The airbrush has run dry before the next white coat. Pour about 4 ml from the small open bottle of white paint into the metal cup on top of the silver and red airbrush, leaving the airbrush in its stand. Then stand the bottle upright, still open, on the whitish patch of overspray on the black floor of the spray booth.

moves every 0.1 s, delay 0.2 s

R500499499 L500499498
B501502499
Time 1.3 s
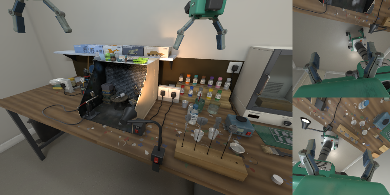C528 R542508342500600500600500503116e584469269 L428497345500600500600500503116e428466262

L500498499 B502507497
B504514494
R497498499 L497500499 B507522491
B510529489
B512535486
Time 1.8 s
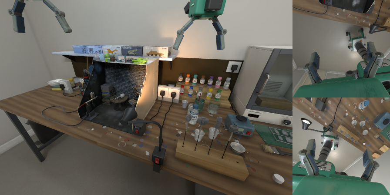C528 R541509342499600500600501503116e582469270 L428497345499600500600501503116e426466263

B514541483
B516546481
B518551478
B520555476
B521560475
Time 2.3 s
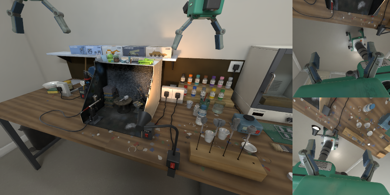C528 R541509342500600500600500503116e582469270 L427497345500600500600500503116e427466262

B522563474
B523566473
B524567472
B524569472
B524569472
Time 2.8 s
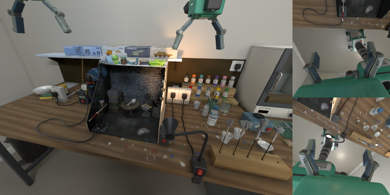C528 R541508342500600500600500503116e583469269 L428497345500600500600500503116e427466262

B524568471
B524566472
B523565473
B522562474
B521559475
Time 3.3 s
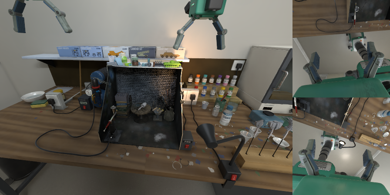C528 R542508342500600500600500503116e584469269 L428497345500600500600500503116e429466262

B520555477
B518551479
B515545482
B513539484
B511532486
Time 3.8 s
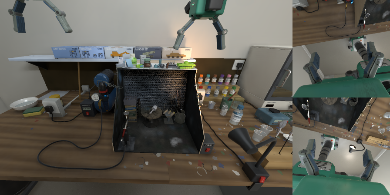C528 R542508342500600500600500503116e585469269 L428497345500600500600500503116e430466262

B509526489
B507520492
B504513495
hold
hold
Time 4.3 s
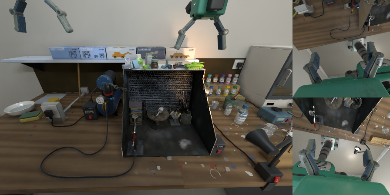C528 R543508342500600500600500503116e586469269 L429497345500600500600500503116e431466262

hold
hold
hold
hold
hold
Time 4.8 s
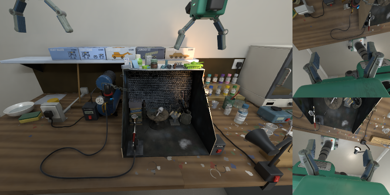C528 R542509342500600500600500503116e584469269 L428497345500600500600500503116e428466262

hold
hold
hold
R511505502502503499460
R523512506504506498460
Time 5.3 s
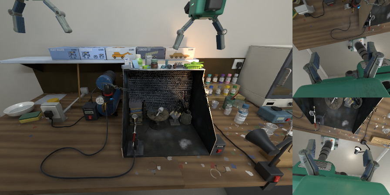C528 R542508342500600500600500503116e584469269 L428497345500600500600500503116e428466262

R535518509506508498460
R541522511507510497460
R544524512508511497460
R545525512508511497500e521503496
R545525513508511496500e520504498
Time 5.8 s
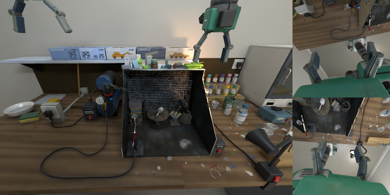C528 R560519348505599510599496487073e593468265 L428497345500600500600500503116e428466262

R545524513508512496500
R545524513508512496500
R544524513508511497500
R543525513508511497500
R543525515508511496500e508507507
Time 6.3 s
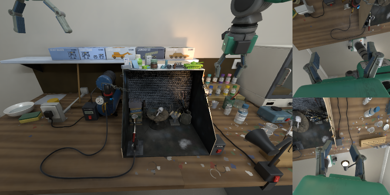C528 R584534355515597522594494465052e602470263 L428497345500600500600500503116e428466262

R540525519508511496500e505510513
R537526524507511496500e501513520
R533526529507510496500
R529526533507509497500
R527526535507508497500
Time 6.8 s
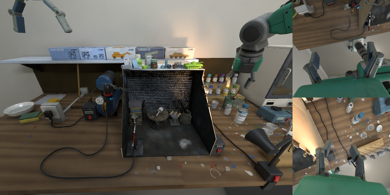C528 R605548367526592530584494447052e605475270 L428497345500600500600500503116e428466262

R527526535507508497500
R527526535507509497500
R526525536507509497500
R525526535506508497500
R526527534506508497500e498542534
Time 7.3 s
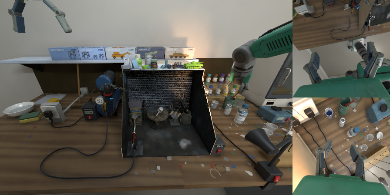C528 R620563386535587535574497433052e602488286 L428497345500600500600500503116e428466262

R525529531506507497500
R524531527505505498500
R520530521503503498500
R516526514502502499500
R510520509502501499500
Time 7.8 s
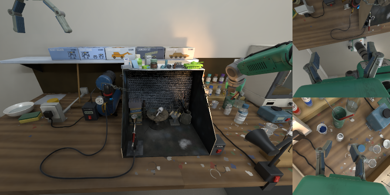C528 R634580402542583537566499425052e601509301 L428497344500600500600500503116e428466262

R506514505
R502507502
hold
hold
hold
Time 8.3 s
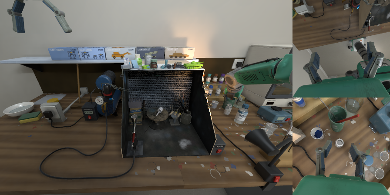C528 R638588405543582537566500424052e602517304 L428497344500600500600500503116e428466261

hold
hold
R498496498
R497495497
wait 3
R501505500501501499496
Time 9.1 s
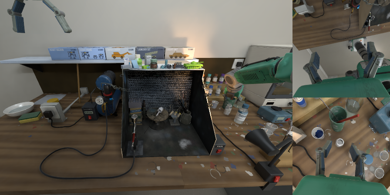C528 R637587405543582538566500424052e602516304 L428497344500600500600500503116e428466262

R503512502502501498500
R506519505503502496500
R508523506504502495500
R507525505504501495500
R505524504505501495500
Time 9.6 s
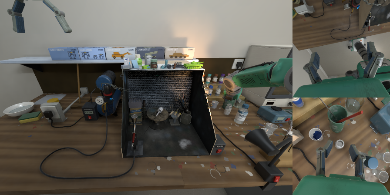C528 R640594407547579539564500423048e600524307 L428497344500600500600500503116e428466262

R504520503505501495500
R503517502503500496500
R502512501502500497500
R501508500502500498500
R500503499
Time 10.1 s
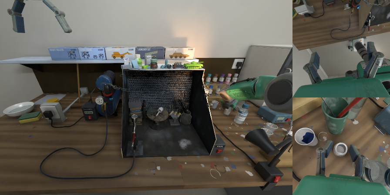C528 R643606410554573543563500422048e596534309 L428497344500600500600500503116e428466261

hold
hold
R499498498500500499478
hold
hold
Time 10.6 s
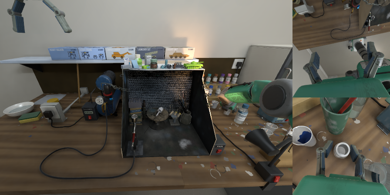C528 R643608410555571544563500422048e596535310 L428497344500600500600500503116e428466261

hold
hold
hold
R499497498501500500494
hold
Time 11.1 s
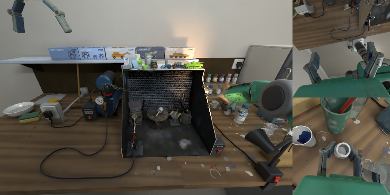C528 R643609410555571544563499422031e596535310 L428497344500600500600500503116e428466261

hold
hold
hold
hold
hold
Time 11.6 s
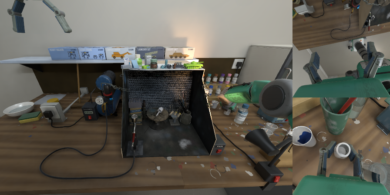C528 R643609410555571544563500422031e596535310 L428497344500600500600500503116e428466261

R499497497
hold
hold
R499498498
hold
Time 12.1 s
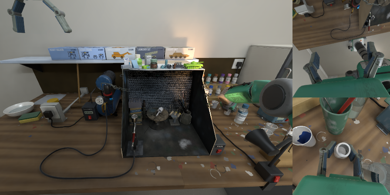C528 R643608410555571544563500422031e596534310 L428497344500600500600500503116e428466261

R499490497
R499477497500499500500e505489497
R498461495e507476494
R498450491500498500500
R496444488500496500500
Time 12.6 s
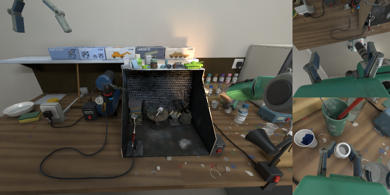C528 R643600409555571545563500423031e597527308 L428497344500600500600500503116e428466261

R496443485499495500500
R493446480499494500500
R489450474499492501500
R484456467499489501500e509451465
R478463461498487501500e510453460
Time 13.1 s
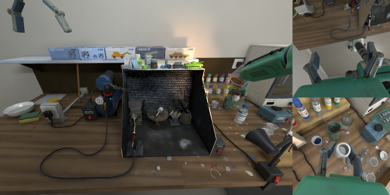C528 R640573401549571550572500430031e599499296 L428497344500600500600500503116e428466261

R475469457498485501500e510458458
R474471456498484501500e512463456
R473472456498484501500e516469454
R473472457498484501500e521476452
R473473457498484501500
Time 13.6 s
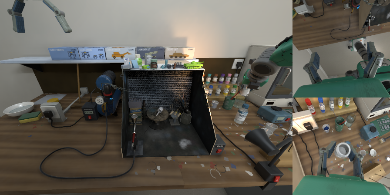C528 R628556379533573560588500452031e604475271 L428497344500600500600500503116e428466262

R472473457497484501500
R473477463497486501500
R477484474498489501500
R478492483498490501500e531512484
R478494486498491501500e557533490
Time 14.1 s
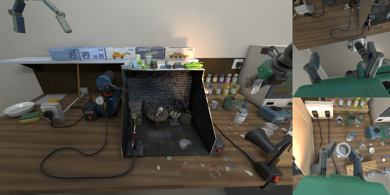C528 R615544360516575564597500476031e614468247 L428497345500600500600500503116e428466263

R477492486498491501500e564545495
R467492485499488500500e540534501
R452494486498484500500e512513507
R442496488497482499500e498503512
R439498488497482499500e502509519
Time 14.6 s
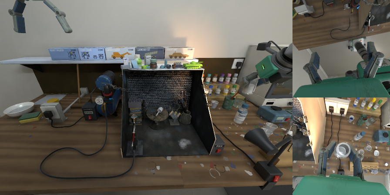C528 R598541352502577564600500498031e635482244 L428497345499600500600501503116e427466263

R441499488497482500500e506516524
R444499488497482501500e499509524
R444500489497482501500e490501522
R443501489497481500500e484497524
R443506491497478499500e483500528
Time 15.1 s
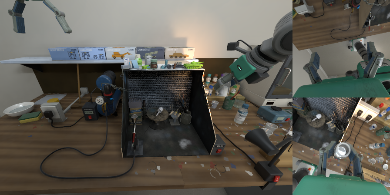C528 R568541346483581557595499530031e634485254 L428497345500600500600500503116e428466262

R444511494497476499500e483505533
R446517497497474499500
R449521498497473499500
R451523499497473498500
R452524500498473497500
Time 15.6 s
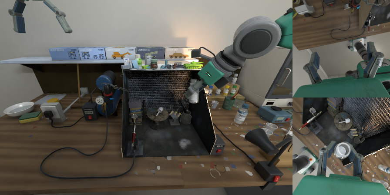C528 R539548344464584540573499568031e624487270 L428497345500600500600500503116e428466262

R453527503499474494500
R454529506500476491500
R457532509502478487500
R461534512505480484500
R466532513506483481500
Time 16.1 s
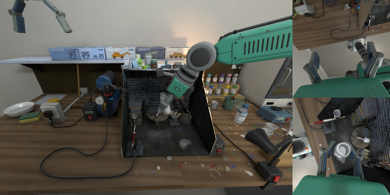C528 R515564346463591520534493594031e605494290 L428497345500600500600500503116e428466262

R472528512506486479500
R480521510505491476500e438505511
R488514507505496475500e440503505
R494507505506499476500e445501499
R498502503506500478500
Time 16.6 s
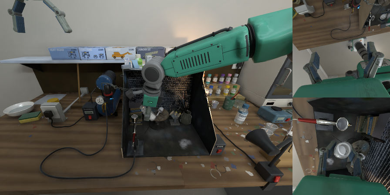C528 R502578352497597523506478597031e573497298 L428497344500600500600500503116e429466262

R501499501505500481500
R502497500504500483500e469507498
R502496500503500486500
R502497500502500488500
R502497499502500491500
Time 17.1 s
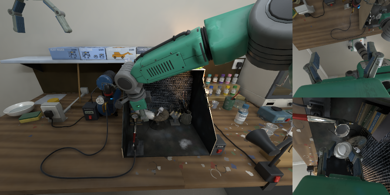C528 R502578354529591530496470595031e554497296 L428497344500600500600500503116e429466262

R502497498502500494500
hold
hold
hold
hold
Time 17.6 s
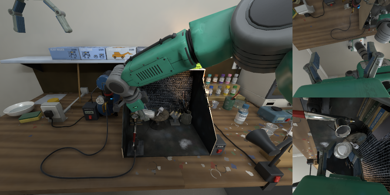C528 R502578354538587532493468595031e549498295 L428497344500600500600500503116e429466262

hold
R503499500
hold
hold
R501499499
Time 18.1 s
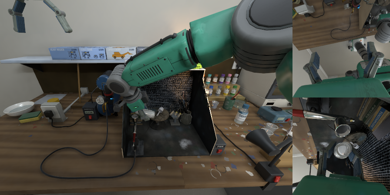C528 R503578354537587532493468595031e550498295 L428497344500600500600500503116e429466262

hold
hold
hold
hold
hold
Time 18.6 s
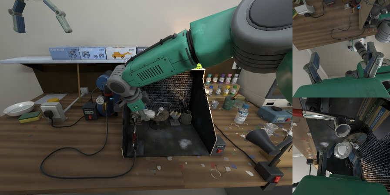C528 R503578354537587532493468595031e549498295 L428497344500600500600500503116e429466262

hold
hold
R502499500501501495500
R503499500502501490500
R502497500503500488500e480511499
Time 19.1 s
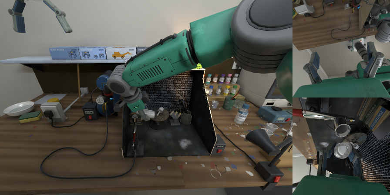C528 R503578354540586532493468594031e548498295 L428497344500600500600500503116e429466262

R501494499503500488500e484513501
R502494499502500489500e486514503
R502495499502500491500e488512502
R501496499501500495500e492508501
R501498498501500498500e496505501
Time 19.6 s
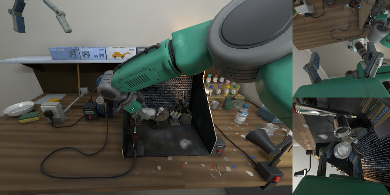C528 R503576355556575535486466593031e540503294 L428497344500600500600500503116e429466262

hold
R501499499500500500500
R501498499
hold
hold
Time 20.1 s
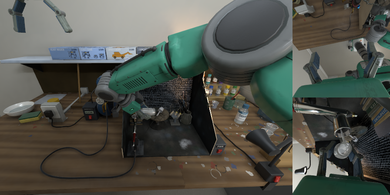C528 R503576355558573536486466593031e540504294 L428497344500600500600500503116e429466262

hold
hold
hold
hold
hold
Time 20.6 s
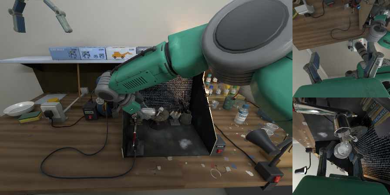C528 R503576355558573536486466593031e540503294 L428497344500600500600500503116e429466262

hold
hold
hold
R501499499500500501500
R501500499499500504500
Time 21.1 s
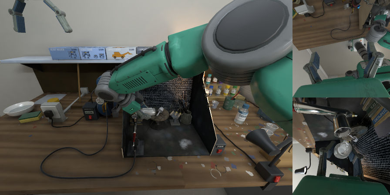C528 R503576355558573536486466593031e540503294 L428497344500600500600500503116e429466262

R501502499498500509500
R501504499498500513500
R501504499497500516500
R500503498496500518500
R500502498496500519500
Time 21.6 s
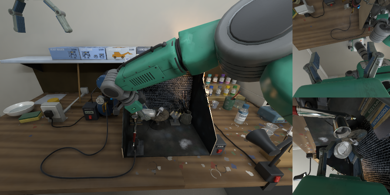C528 R503578355544583533492467594031e548501296 L428497344500600500600500503116e429466262

R500502499497500519500
R500502499497500517500
R500501499498500511500
hold
hold
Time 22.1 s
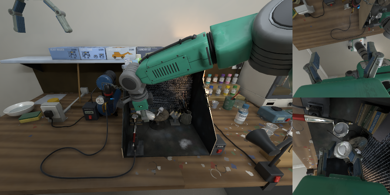C528 R502580354517594528501471596031e563500299 L428497344500600500600500503116e429466262

hold
hold
hold
hold
R504495497499500507500
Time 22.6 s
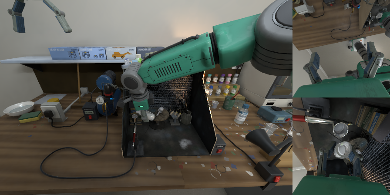C528 R502580355517595528501471596031e563500299 L428497344500600500600500503116e429466262

R506492495498501514500
R510489494497504520500
R512487493497509523500
R512486493497514522500
R510485492498518519500
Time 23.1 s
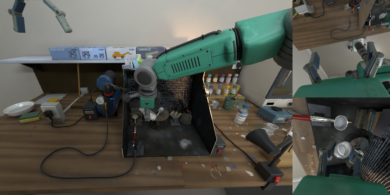C528 R506577352494597525515476596031e580497299 L428497344500600500600500503116e429466262

R508485492498521518500
R509485492498522517500e527495491
R510486493499522516500e525494489
R511488494499523515500
R512491495500524513500
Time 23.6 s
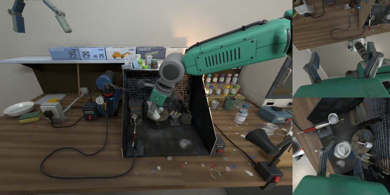C528 R510570349472591529555491583031e596493293 L428497344500600500600500503116e428466262

R514494497501525509500
R515499499502526505500e487476483
R516502501503528502500e477476484
R517503501503528501500
R517504501503528501500
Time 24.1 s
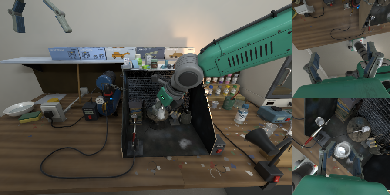C528 R518568349476586545588500548031e593481283 L428497345500600500600500503116e428466262

R517504501503528501500
R518505501503528500500e468490492
R521508500503528500500
R525513499504527500500
R529519498505527499500
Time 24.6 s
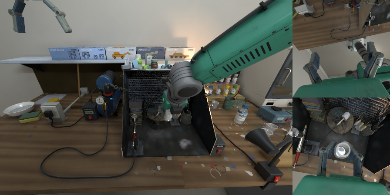C528 R528572350501583556600500499031e577473276 L428497345500600500600500503116e429466262

R531523498506527498500e464506505
R532526498507527497500e466512510
R532529497507526497500
R527532496506521497500
R521533496505515498500e484525523
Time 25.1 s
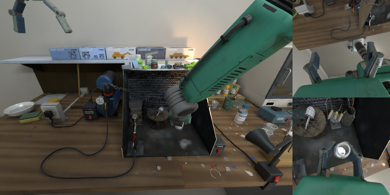C528 R544586349532576556587500451031e558476278 L428497345500600500600500503116e429466262

R515532497504509498500e498526527
R510530498502505499500e499525525
R506525498501502499500e501522521
R503520498501501499500e507520519
R502515498e507516515
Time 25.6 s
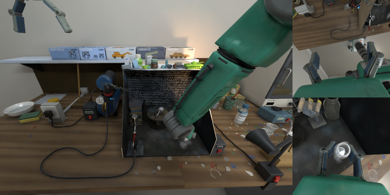C528 R551603348544571555578500438031e554488289 L428497345500600500600500503116e429466262

R502510499
R501504499
R500500498501500500500
hold
hold
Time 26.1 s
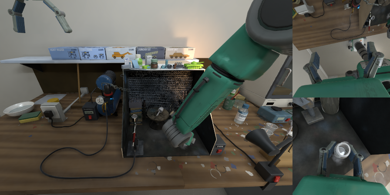C528 R551608348544571555578500437031e555493293 L428497345500600500600500503116e429466262

R501499499500500500536
hold
hold
hold
hold
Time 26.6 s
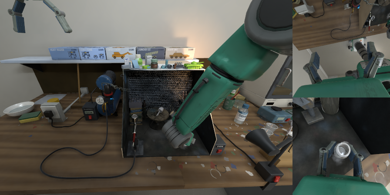C528 R551608348544570555578500437047e555493293 L428497345500600500600500503116e429466262

hold
R500497499
R499489498
R498479496499500501500
R496469492498500502500
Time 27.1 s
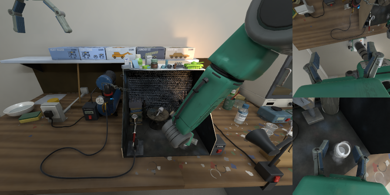C528 R551606347544571555578500437067e555491292 L428497345500600500600500503116e429466262

R493464489497500503500
R491464486494500505500e525477483
R490467485491500507500e533481486
R491471486491500507500e532486489
R492476488492500506500
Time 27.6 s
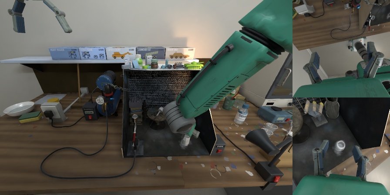C528 R547589342539578549578500437067e566479283 L428497345500600500600500503116e429466262

R494482491493500505500
R496487493495500504500
R498492496
R500496498499501501500
hold
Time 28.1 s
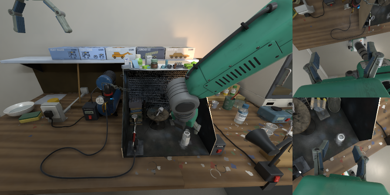C528 R543580338532586541578500438067e575475279 L428497345500600500600500503116e429466262

R500499499500500500500
hold
hold
hold
hold
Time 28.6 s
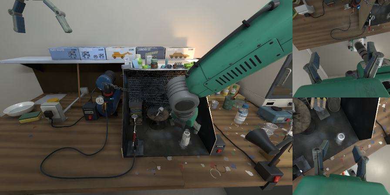C528 R543580338532586540578500437067e575475279 L428497345500600500600500503116e429466262

hold
hold
hold
hold
hold
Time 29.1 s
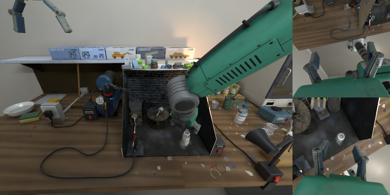C528 R543580338532586540578500437067e575475279 L428497345500600500600500503116e429466262

hold
hold
hold
hold
hold
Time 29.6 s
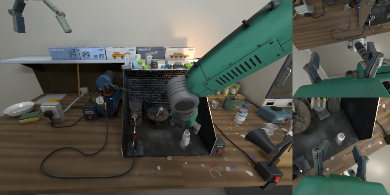C528 R543580338532586540578500437067e575475279 L428497345500600500600500503116e429466262

done
